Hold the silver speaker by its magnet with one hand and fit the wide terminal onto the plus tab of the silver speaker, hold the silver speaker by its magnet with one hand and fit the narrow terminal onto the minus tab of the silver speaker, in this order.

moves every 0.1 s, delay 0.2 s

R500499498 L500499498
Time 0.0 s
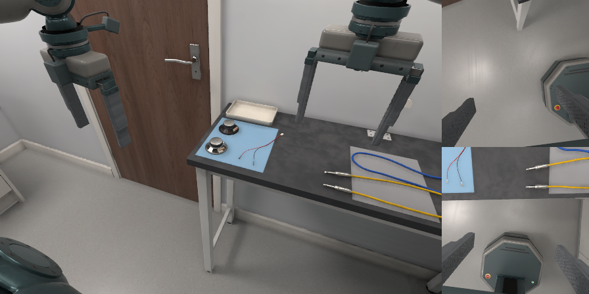C538 R551564346500600500585500448128e607518286 L432575358500600500586500448128e359516314

hold
L500500499
L500501501500501499500
L499503502500503498500
L498504503499504497500e496512502
L498506505499505496500e496513502
L498508506499506495500e496515502
L499511507499508494500
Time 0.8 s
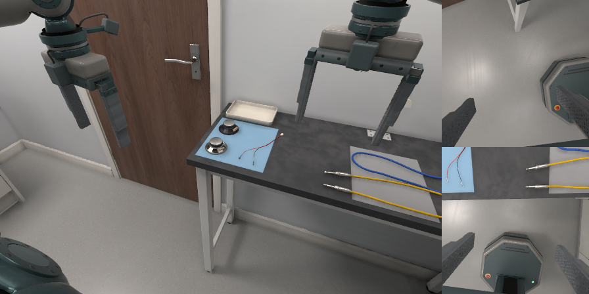C538 R551564346500600500585500448128e607518286 L431576359503600499584497445128e358520314

L500513509499509494500
L501515510499511493500
L502517512499512493500e497529509
L505519512499514492500e498533511
L507521513500515492500e501536514
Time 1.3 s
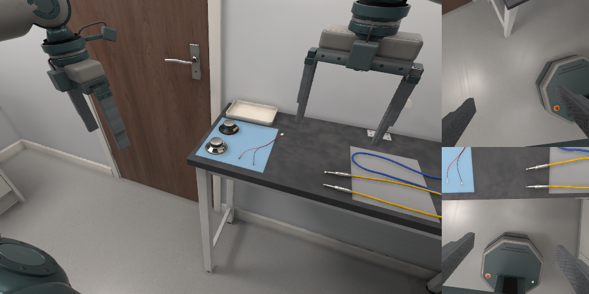C538 R551564346500600500585500448128e608518286 L431582364512599496575488435128e356530316

L510523514500517492500e503536516
L514524516501518491500e506538519
L518525516501520491500e509538522
L521525517502521491500
L525525517503523492500e516535526
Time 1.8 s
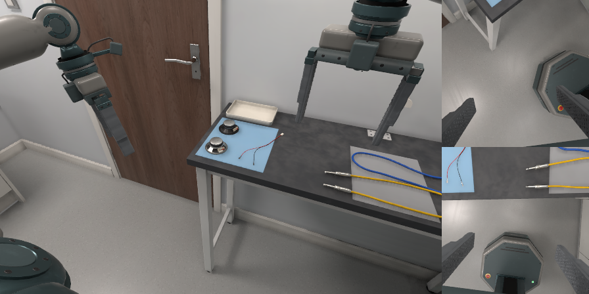C538 R551564346500600500585500448128e608517286 L435592371524597490554479419128e357545322

Re498500502 L529524517504524492500e520531529
L532524518504526493500e524528532
L536522518505527493500e528524533
L540520519506529494500e532521535
R501499499 L540518518507528495500e533513534
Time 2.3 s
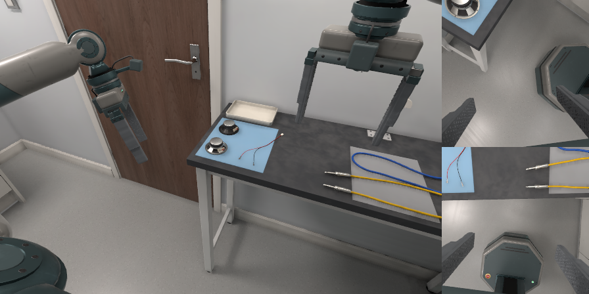C538 R551564346500600500585500448128e608517286 L447603378531594484519477405128e366558334

L540515517508528496500e535510533
L539511517509529497500e536504532
L539508517509529498500e537498531
L538506517509528499500e540494531
L536503517510527500500e538489528
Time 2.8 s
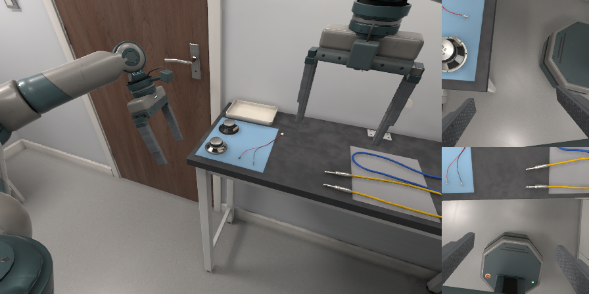C538 R551564346500600500585500448128e607517285 L464611387529593480474487404128e381562348

L533500517510527501500e537487525
L529497517510526502500e538484524
L526495517510525503500e536482521
Re499502502 L524493517510523504500e534479518
L521491517510521504500e532477515
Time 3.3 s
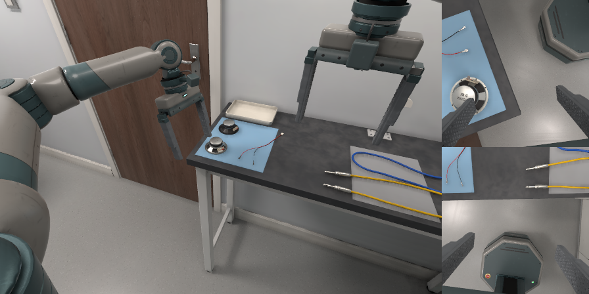C538 R551564346500600500585500448128e607517285 L479612395520596482437499422128e397555359

L518489517509520505500e529477512
L514488516509518505500e528479511
L512487515508517505500e526479509
L509488514507515505500e524478507
L507488512507512505500e520480505
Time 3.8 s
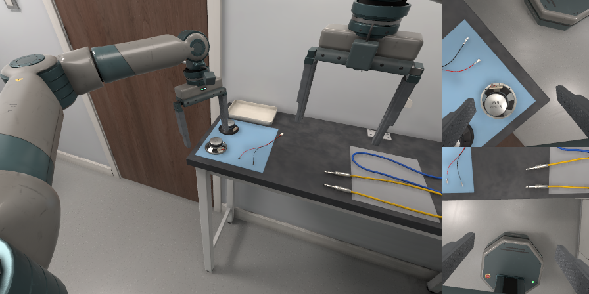C538 R551564346500600500585500448128e607518285 L487609403509599491416502446128e409546365

L506488510506510504500e517484504
L505489508505508503500e514487503
L503492506503507503500e513491503
L502494505503505502500e510492502
L501496502e507497502
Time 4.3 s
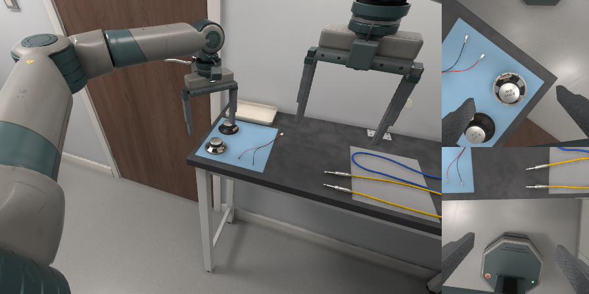C538 R551564346500600500585500448128e607517285 L490604408502600498408501462128e415538366

L501497500
hold
hold
hold
hold
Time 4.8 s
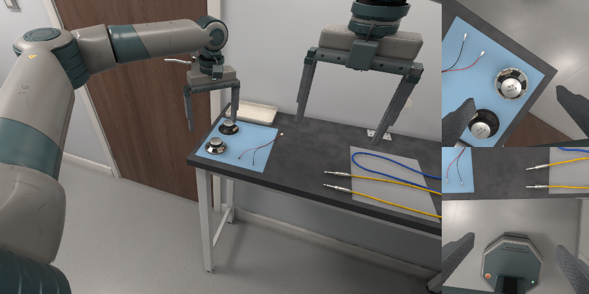C538 R551564346500600500585500448128e607517285 L490603409500600500406500465128e416537366

L500497498
L500497497
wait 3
L502507499
L503517500500500500460
L505530501500500501460
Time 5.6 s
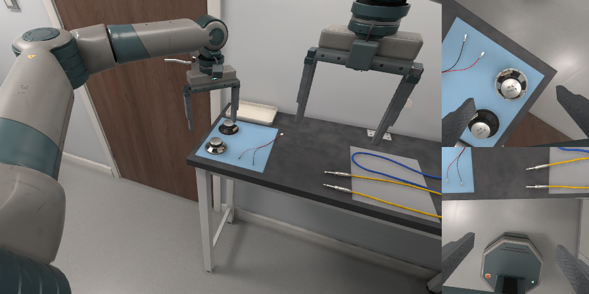C538 R551564346500600500585500448128e607518285 L490603409500600500406500465128e416537366

L506538502500500501460
L505538502499500500483
L504532501e507513503
L502522499
L501514499501500500500
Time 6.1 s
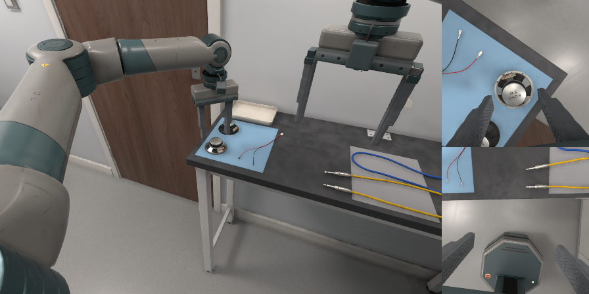C538 R551564346500600500585500448128e607518285 L492617410500600499406499465070e419544367

hold
hold
hold
L500499498500500500460
hold
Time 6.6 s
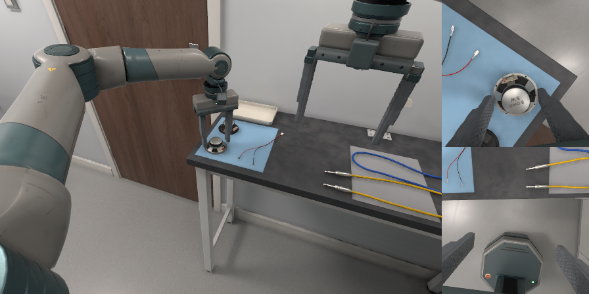C538 R551564346500600500585500448128e607517285 L492622410500600500406500465070e419545368

hold
hold
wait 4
R492507506505498498500e494491501 L501496498500495500500
R483515514509495495460e487488504 L500494498500488500500
R472524523515492492460 L500492497500475500500
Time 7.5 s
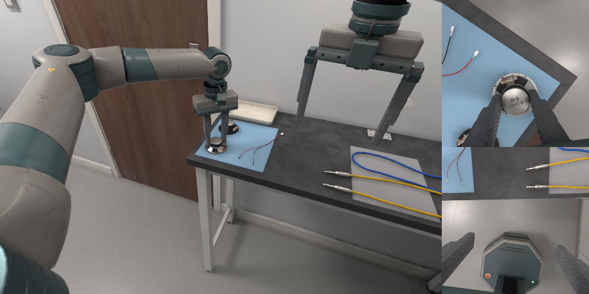C538 R551564346500600500585500448128e607517285 L492622410500600499407500464044e419545368

R465529529518491491460 L499493497500462500500
R461532533521490490476 L499495497500455500500
R459533535522489491500 L500497496500453500500
R457535537524488491500 L500498496500451501500e502497500
R455535538525488492500 L500498496500449501500e502497500
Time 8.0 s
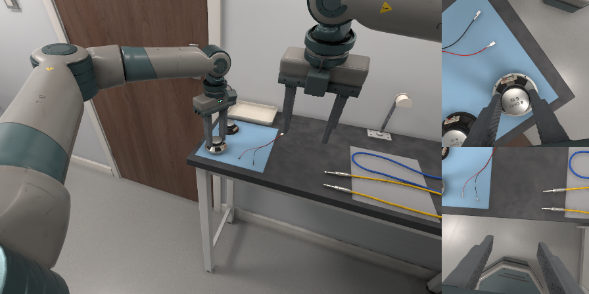C538 R537576358511596524591500459068e597516291 L492620409500600499433500426044e418544367

R453535539526488492500 L500498496500448500500e501497500
R453533537525488493500 L499498496500448500500e500499500
R459528530521490495500 L499498496500448500500e500499500
R469520522516492497500 L499498496500448500500e500499500
R483511512510495499500 L500498496500450500500e500500500
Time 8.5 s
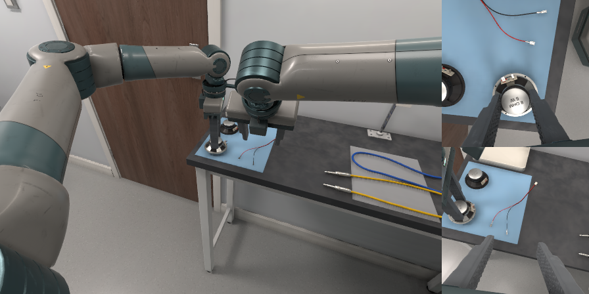C538 R518592375515580558597499475068e582524300 L492620408500600499505499400044e417543367

L500499496500452500500e500500500
L500500496500453500500e501498500
R500498499501500500500 L499501496500457500500
L499503497500469500500
L499504497500482500500
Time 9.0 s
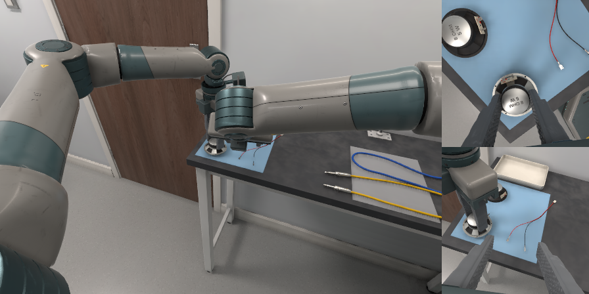C538 R512596380513572568598500481068e579527302 L492621407501600500571499430044e417542367

L500503498500492500500
hold
hold
hold
hold
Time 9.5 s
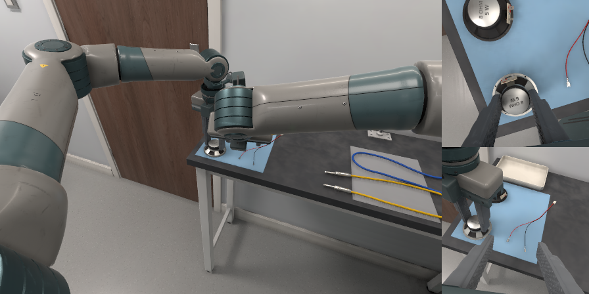C538 R512596380514572568598500481068e579527302 L491622407501600500585499448044e416542367

hold
R501499498
hold
R501498498
R501498498
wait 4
R500499499 L501498499500500500520
R498501501502499500500 L501492498
R494504504504498500500 L503484498
R482512512510496499500 L512480495500498500500
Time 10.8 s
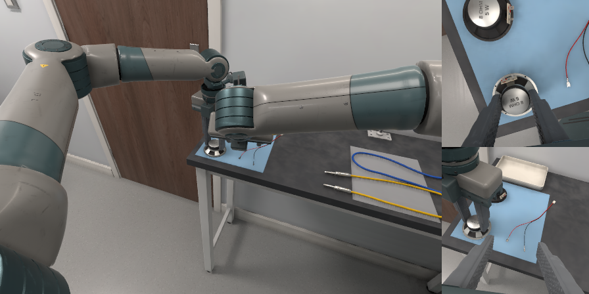C538 R512595380514572568598500481068e579527302 L491622407501600500585499448064e417542367

R470520522516493497500 L524482491500496500460
R459528530521490497500 L539489486500494500460
R455531534524489497500 L548495484500492500460e541495509
R460532533521490498500 L548502484500492500500
R469530530517492499500 L540508486500494500500
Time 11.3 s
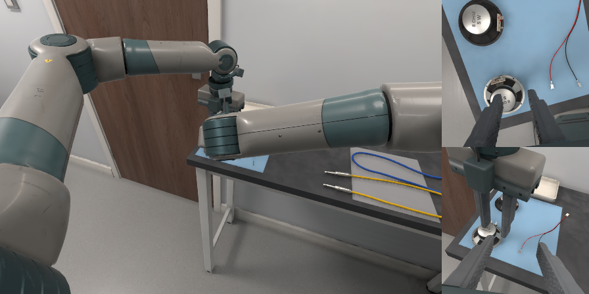C538 R501603389509557582599500489068e569538307 L501616404501600500588499452023e425539369

R482525524 L525513490500496500500
R492520518 L512514495
R498511511 L503510498
hold
R500500500
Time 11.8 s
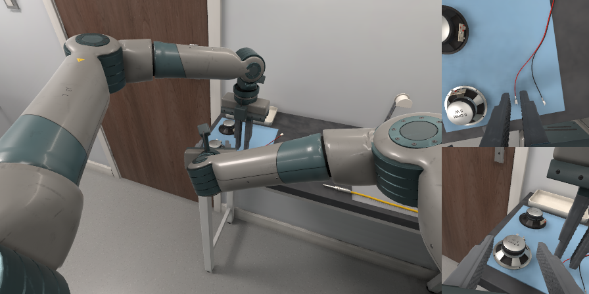C538 R491616401502541591600500497068e560552309 L514621400500600500591500459016e434541370

hold
hold
R501501502 L500505499500503500500
R501503506 L500512499501506500500
R501505512 L500515499501506501500
R501507517501500500500 L500514499501504501500
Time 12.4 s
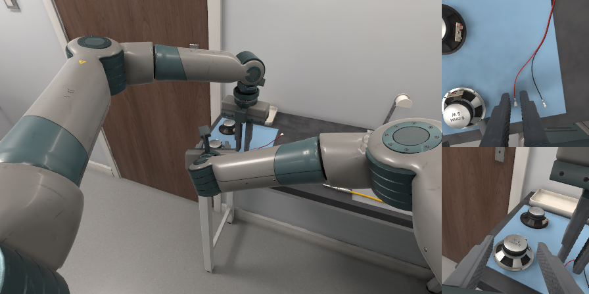C538 R491617402502541591600500498068e560553309 L514623400501600500590499457016e434543370

R501507517 L500508498500502500500
R501505513 L500504498
R501502507
hold
R500500500500500501500
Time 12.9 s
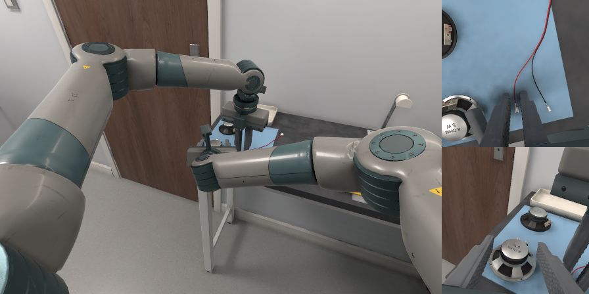C538 R491620409502540592600500498068e557556309 L514627400500600500588500453016e435545371

hold
hold
R500498499500500500462
hold
hold
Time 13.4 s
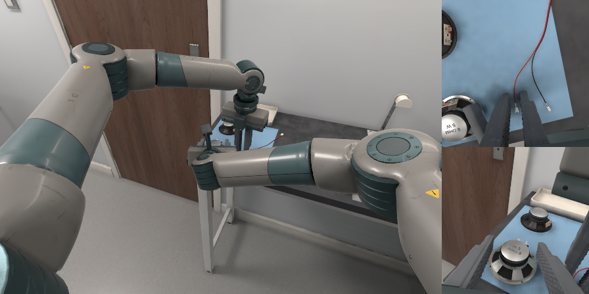C538 R491620409502540591600500498068e557557309 L514627400500600500588500453016e435545371

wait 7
L500500498
hold
L500499498500500500484
hold
hold
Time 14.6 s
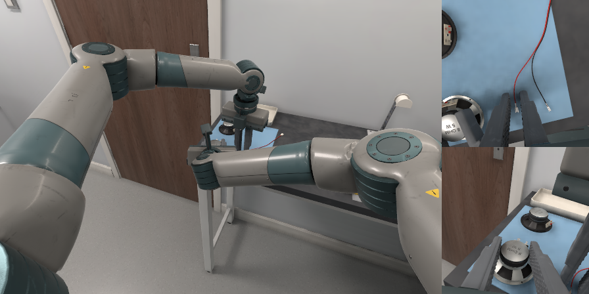C538 R491620409502540591600500498044e557557309 L514627400500600500588500453013e435545371

hold
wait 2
L501496501501500500500
L503491505502499499500
L506485516506498497500e501491499
L507481527510498495500
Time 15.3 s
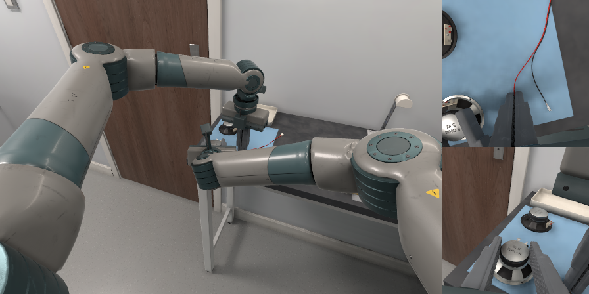C538 R491620409502540591600500498044e557557309 L514626400501600501588500453001e435544370

L503480536513497494500
L497481540514497493500
L487485539515496493500
L480488535515497493500
L471491527515496493500
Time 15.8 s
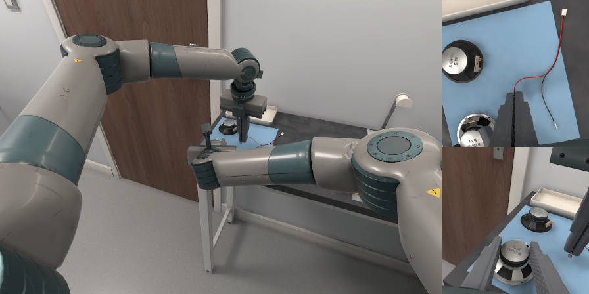C538 R491620409502540591600500498044e557556309 L514619415509598518590500457001e430541370

L465493518515496494500e455503489
L464495508512496495500e457502488
L467497500509497497500
L476498497505498498500
L484499496
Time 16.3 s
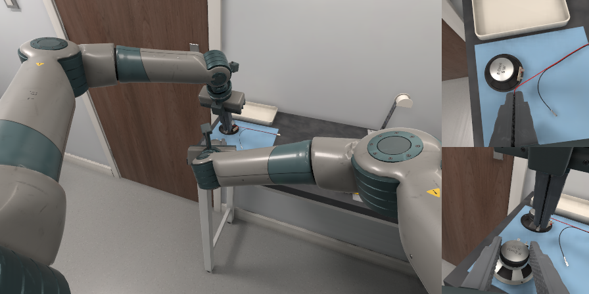C538 R491620409502540591600500498044e557556309 L500616423516591538593500462001e412541365

L493499497500499500500
L497499497
hold
hold
hold
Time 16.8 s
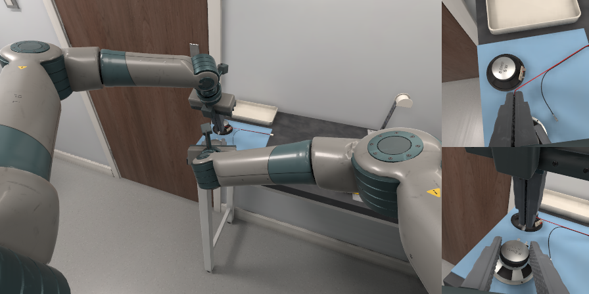C538 R491620409502540591600500498044e557556309 L496617423516591539593500463001e408542363

L500498499
L499500499
L499504499
L498507498
L498507496
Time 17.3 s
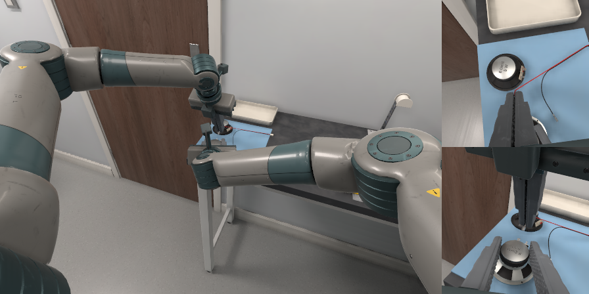C538 R491620409502540591600500498044e557556309 L496617423516591539593500463001e408542364

L498505496
L498502496
hold
hold
L500499498
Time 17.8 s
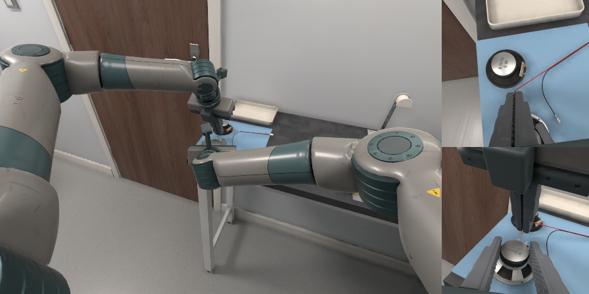C538 R491620409502540591600500498044e557556309 L495620422516591539593500463001e407544363

hold
hold
hold
hold
hold
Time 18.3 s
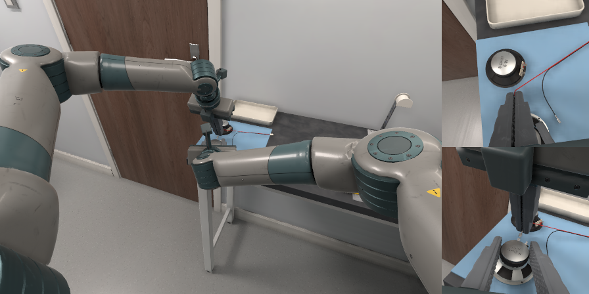C538 R491620409502540591600500498044e557556309 L495620422516591539593500463001e407544363

L500499498
L500499497
L500499496
L500500496
L499500496
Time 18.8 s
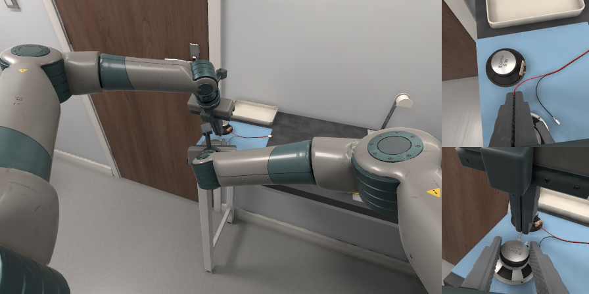C538 R491620409502540591600500498044e557556309 L495620421515591539593500463001e407544363

L499501495
hold
hold
L500500497499500501500
hold
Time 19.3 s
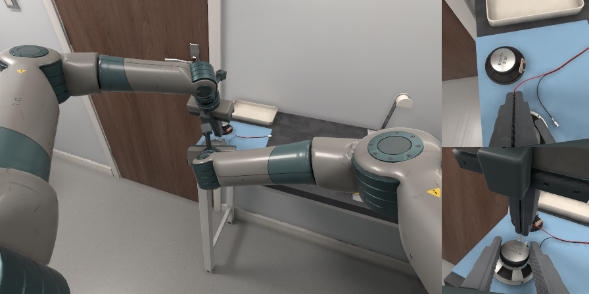C538 R491620409502541591600500498044e557556309 L495620421516590540593500464001e406544363

hold
hold
L499501496499500500500
L498501494498500501500
L498502492497500501500
L497503491
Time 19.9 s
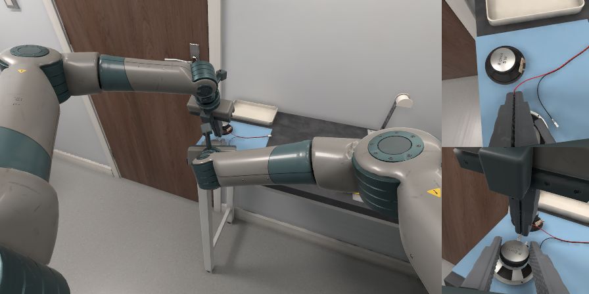C538 R491620409502541591600500498044e557556309 L495620420515591539593500464001e406544363

L497504490496500501500
L497504490496500502500
L497505489
L497505489
L498505490497500501500
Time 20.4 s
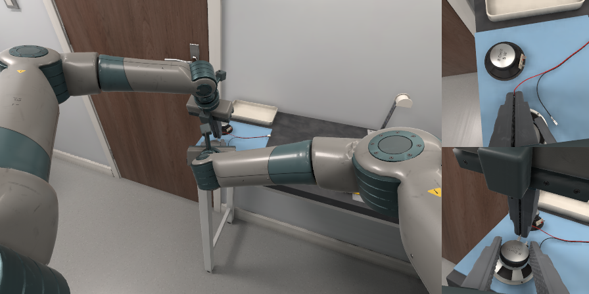C538 R491620409501541591600500498044e557556309 L494621419514592537593500464001e406544363

L498504492
hold
hold
L499503495498500501500
L500501497500500500500
L501500499501500500500
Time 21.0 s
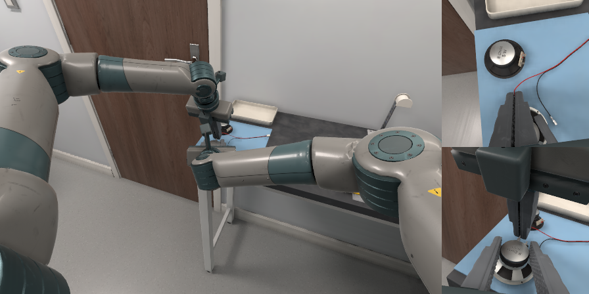C538 R491620409501541591600500498044e557556309 L494621418514592537593500464001e406544363

L502499502502500499500
L503498503502500499500
L502498503502500499500
L502498502
L501497501501500500500
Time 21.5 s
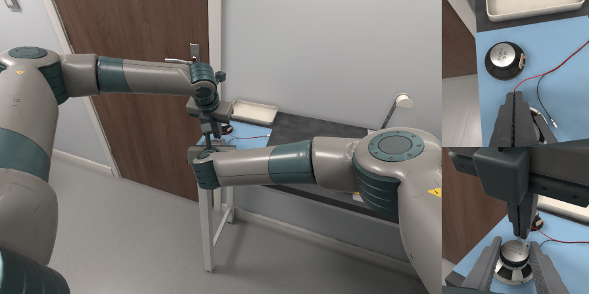C538 R491620409502541591600500498044e557556309 L494621419515591539593500464001e406545363

hold
hold
hold
L500499499
L500499498
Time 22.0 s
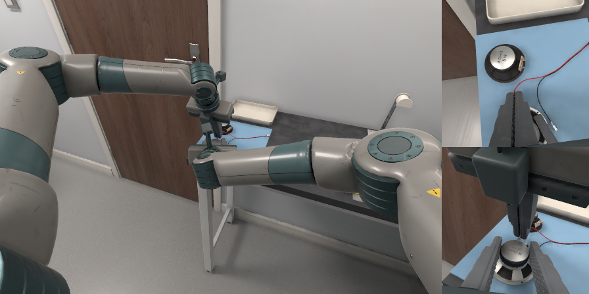C538 R492620410502540592600500498044e557556309 L494621420515590540593500464001e406545363

R500499497 L500499498500500500500
L500498497500500500511
L499496497
L500493496499499501500
L504490496494495502500e517491506
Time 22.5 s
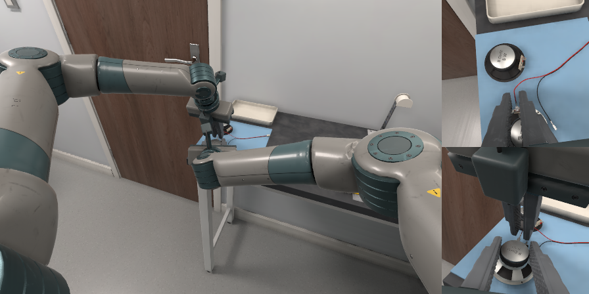C538 R491620410502540591600500498044e557556309 L494621419515590540593500464012e405545363

L511490497487489504508e535487512
L518495497479483506500
L523501496474479506500
L523505495474479505500
L520506494478482503500
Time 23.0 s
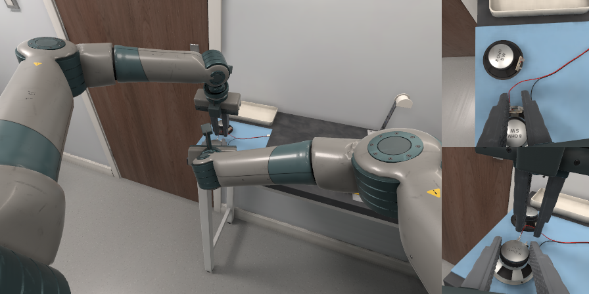C538 R491620409502541591600500498044e557556309 L499619419504598521598500481020e420541368

L512504495486489502500
hold
hold
hold
hold
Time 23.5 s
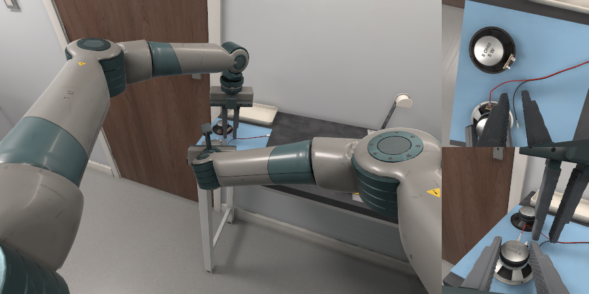C538 R491620409502541591600500498044e557556309 L504621417499600500600501497020e434543370

L500504499
L501509499500499500500
L500514499
L501514499500499499500
L501511498501498499500
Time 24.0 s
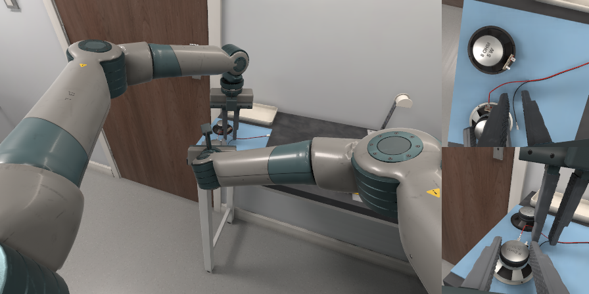C538 R491620409502541591600500498044e557556309 L504623417500600500600500498020e434544370

L502506497501495500490
L503502494501491500500
L505500491500487500500e504497500
L506499487500484500500e503497500
L507499484500484500500
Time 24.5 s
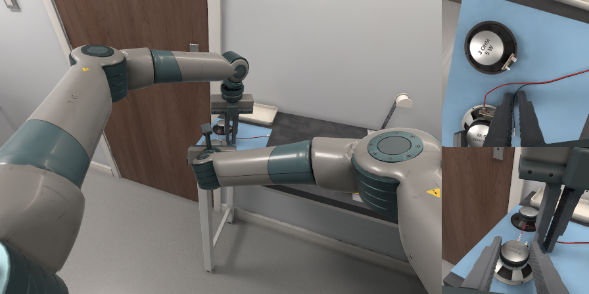C538 R491620409502541591600500498044e557556309 L505627416500600501600500508010e434545370

L506499483500485500500
L505499483500488500500
L504499483500491500500
L503499484500493500500
L502499487500495500500
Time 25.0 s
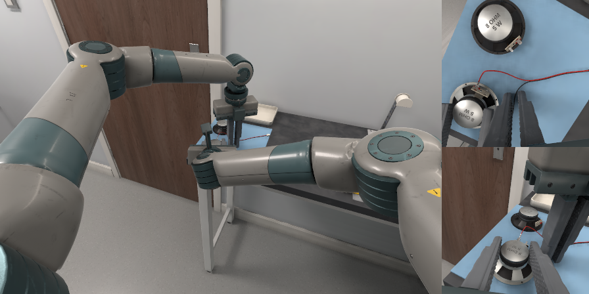C538 R491620409502541591600500498044e557556309 L507627410500600501596500528010e433544370

L502499492
hold
L501499497
hold
hold
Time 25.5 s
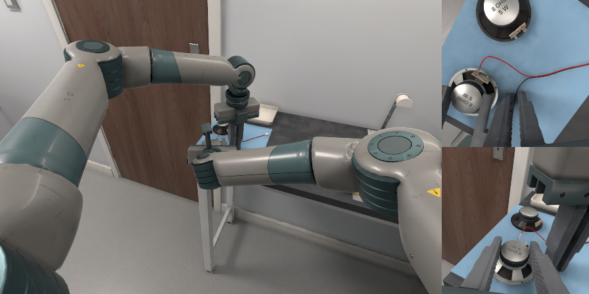C538 R491620409502541591600500498044e557556309 L508627407500600501595500533010e432544370

hold
hold
hold
L500499498500503500500
L500499498500507500500
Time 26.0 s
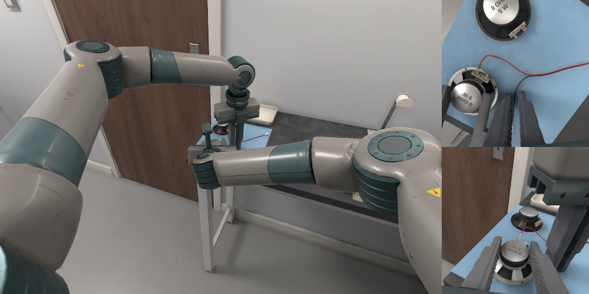C538 R491620409502541591600500498044e557556309 L508627407500600501595500533010e432544370

L500499497500513500500
L500499496500516500500
L500499493500514500500
L500499491500509500500
L500499490
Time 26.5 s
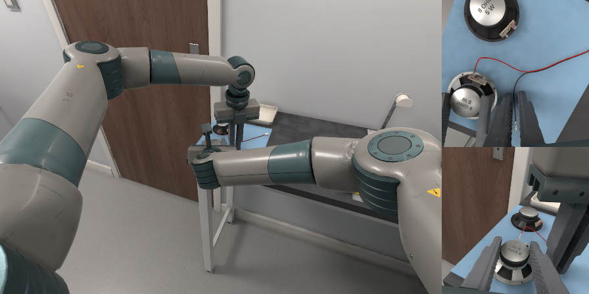C538 R491620409502541591600500498044e557556309 L508627406500600501599500516010e432544370

L500499491
hold
L500499497500499500500
hold
hold
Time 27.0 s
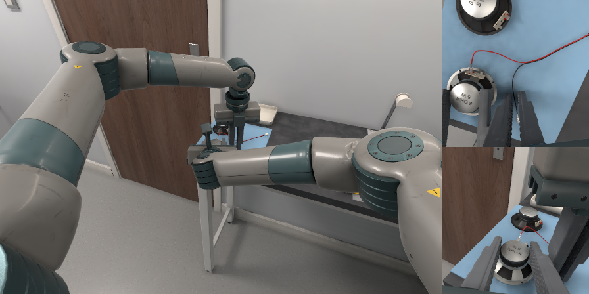C538 R491620409502541591600500498044e557556309 L508627403500600501599500513010e431544370

hold
L501499496
L501499492500499500500e501498500
L501499488500498500500
L501499487500498500500
L501499489500498500500
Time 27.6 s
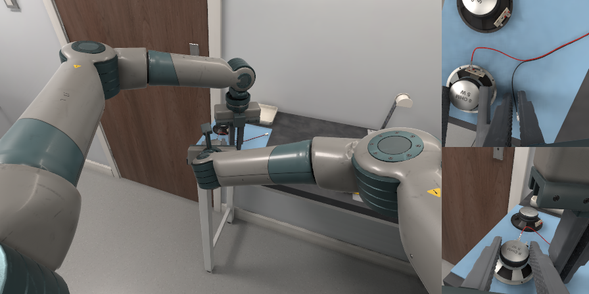C538 R491620409502540591600500498044e557556309 L508627401500600501599500514010e430543370

L501500492
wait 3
L501500497
hold
hold
L501500497500500500490
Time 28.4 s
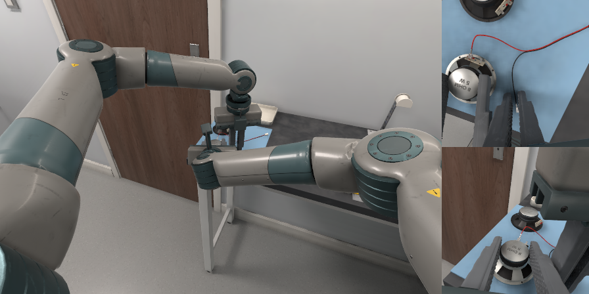C538 R491620409502540591600500498044e557556309 L508627399500600501599500516010e430543370

hold
hold
hold
hold
hold
L502495501501501500500
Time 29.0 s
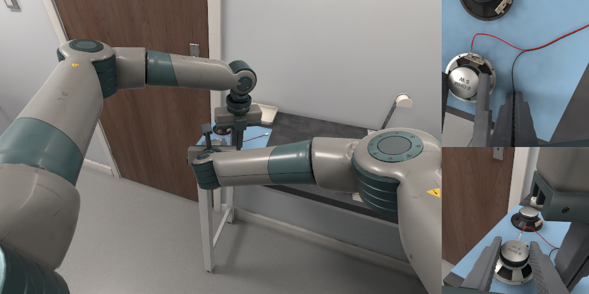C538 R491620409502540591600500498044e557556309 L508627399500600501599500516001e430543370

L505491505503503500500
L510486517508508501500
L513483528513512501500
L510484535516515501500
L506485536516516500500e501492499
L500489529513513500500
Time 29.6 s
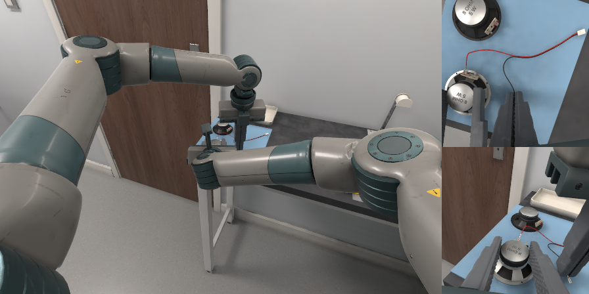C538 R491620409502541591600500498044e557556309 L512622407500599513600500503001e433541370

L498492520510509499500
L498497509506505500500
L499498503
L500498500501501500500
hold
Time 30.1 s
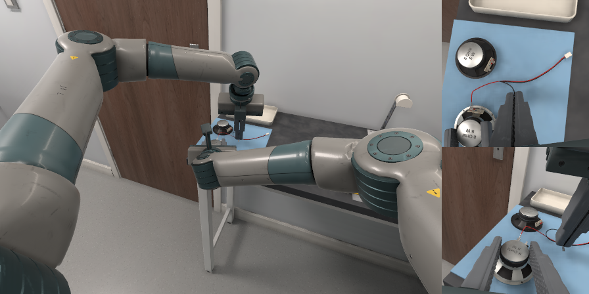C538 R491620409502540591600500498044e557556309 L512620416503596526599500490001e431539369

hold
hold
hold
L498497505503503500500
L495495512506507499500
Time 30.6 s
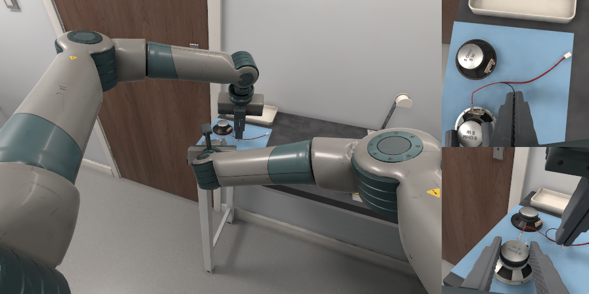C538 R491620409502540591600500498044e557556309 L512619416503596526599500489001e431539369

L486494517509512498500
L477495516511515498500
L471499508511516498500
L471502500509515498500
L478504494505510498500
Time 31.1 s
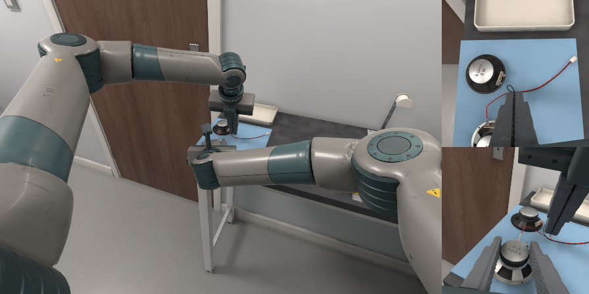C538 R491620409502540591600500498044e557556309 L505618422511592537596500473001e419540367

L487503493502506499500
L495502494
hold
hold
hold
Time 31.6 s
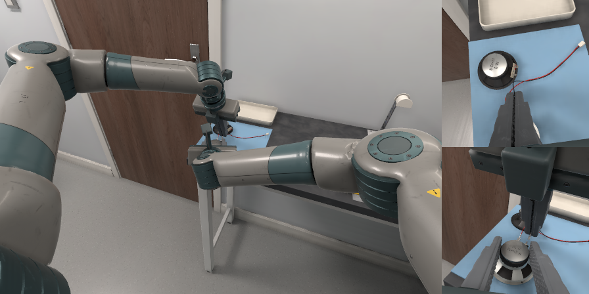C538 R491620409502540591600500498044e557556309 L499620420516590540593500463001e410543364

hold
hold
hold
L500499498
L499499497
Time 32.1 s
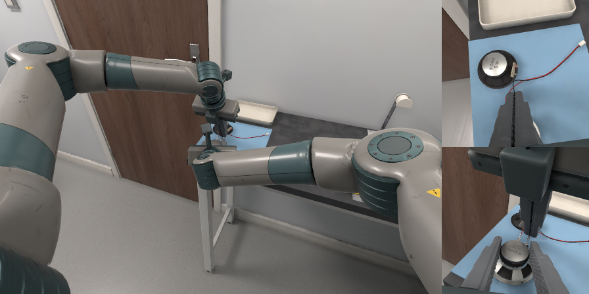C538 R491620409502540591600500498044e557556309 L499620420516590540593500463001e410543364

L499499496
L499499496
L499500496500500501500
L499501495499500501500
hold
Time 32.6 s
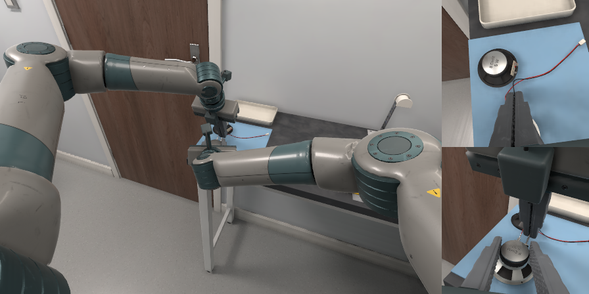C538 R491620409502540591600500498044e557556309 L498620419516590540593500463001e409543364

hold
hold
L499501495499500501500
L498501493498500501500e501497500
L498502492497500501500
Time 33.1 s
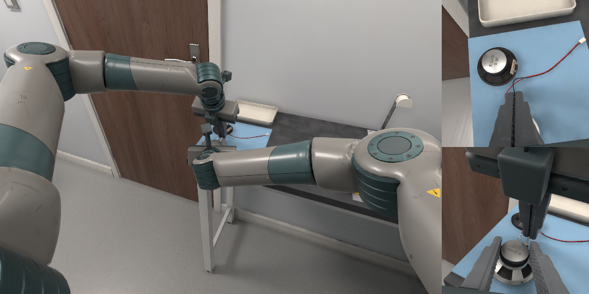C538 R491620409502541591600500498044e557556309 L498620419515591539593500463001e409543364

L497503491496500501500
L497504490496500502500
L497504489496500502500
L497504489
L497504489
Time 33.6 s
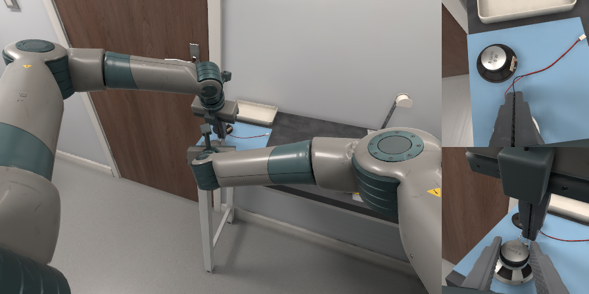C538 R491620409502541591600500498044e557556309 L498621418514592537593500463001e410542364

L497504490497500501500
hold
hold
L498504492
hold
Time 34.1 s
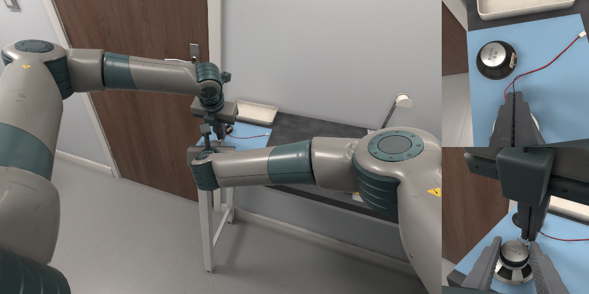C538 R491620408502541591600500498044e557556309 L497621417514592537593500464001e409542364

hold
L499503495498500501500
L500501497500500500500
L501500500501500500500
L502499502502500499500
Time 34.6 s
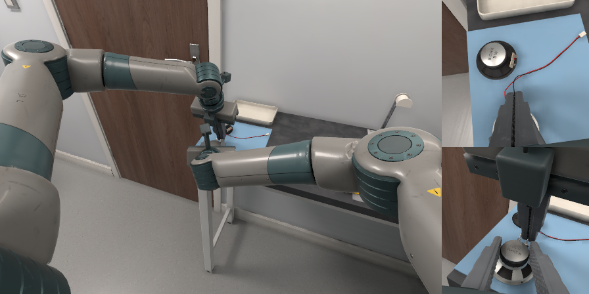C538 R491620409502541591600500498044e557556310 L497621417514592537593500464001e409542364

L502498503502500499500
L502498502
L502498502501500500500
L501497501501500500500
hold
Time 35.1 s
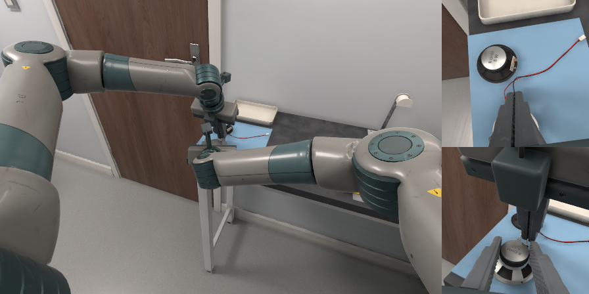C538 R492620410502541591600500498044e557556309 L498621418516590540593500463001e409542364

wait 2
L500498500
hold
L500498499
L500499498500500500500
L500499497
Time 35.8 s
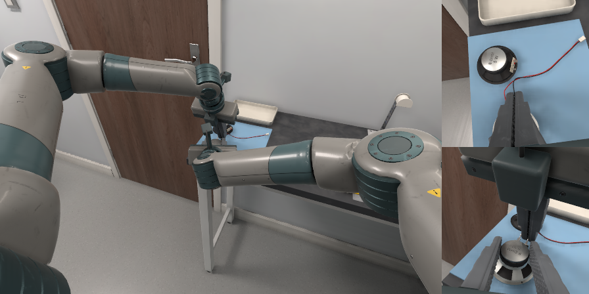C538 R492620410502540592600500498044e557556309 L498621418516590540593500463001e409542364

hold
L500497497500500500510
L499494496500500500506
L498484494
L497470491
L497458488500500501535e493483495
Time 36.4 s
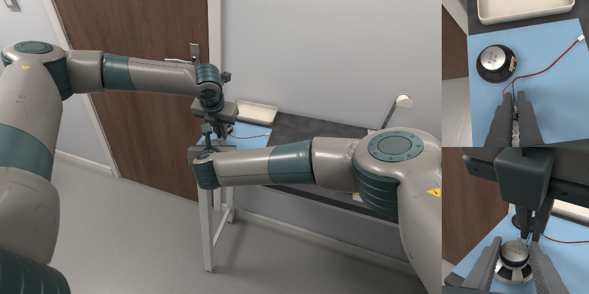C538 R491620409502540591600500498044e557556309 L498620417516591539593500463004e408542363

L495451484e493479494
R501497496500500500526 L496455486e493481494
R500495491 L497470489
R500491484 L499485494
R499487475
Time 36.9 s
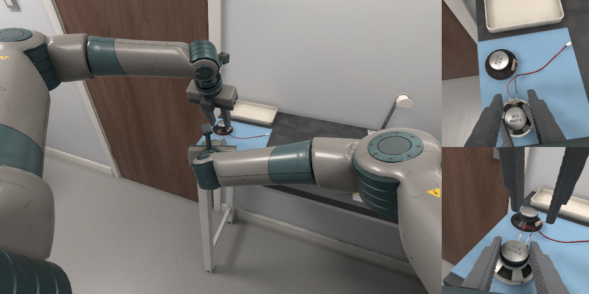C538 R492620409502540591600500498058e558556309 L496603413515590540593500463039e404535361

R500481466
R500476457
R500474455
R500475459
R500482470
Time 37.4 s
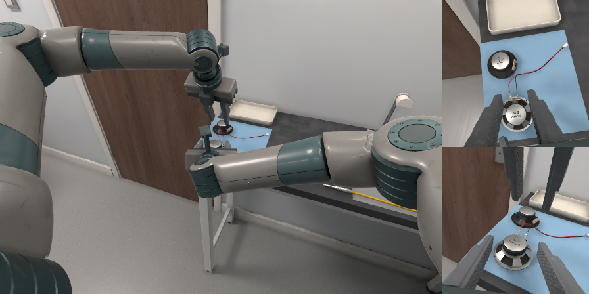C538 R491613396502540591600500498070e563548309 L496600412515591539593500463039e404534361

R500490483
R500495493 L500499499
hold
hold
hold
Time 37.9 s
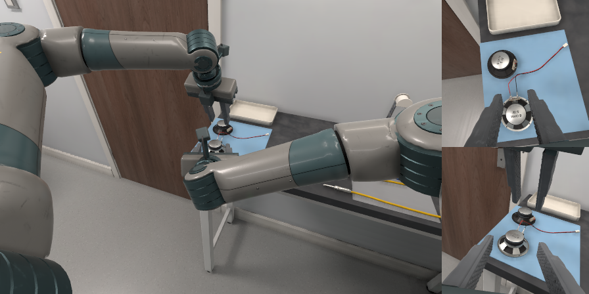C538 R491607387502540591600500498070e565544308 L496601412515591539593500463039e404534361

hold
hold
hold
hold
hold
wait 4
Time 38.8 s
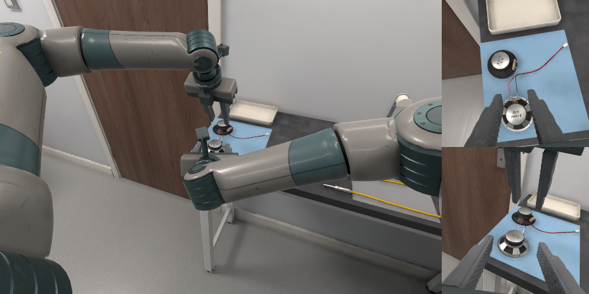C538 R491607387502541591600500498070e565544308 L496600412515591539593500463039e404534361

hold
hold
hold
hold
hold
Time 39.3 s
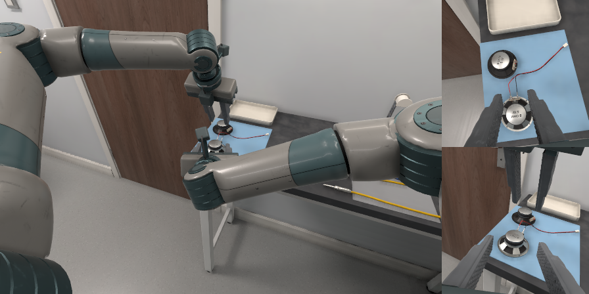C538 R491607387502541591600500498070e565544308 L496600412515591539593500463039e404534361

done
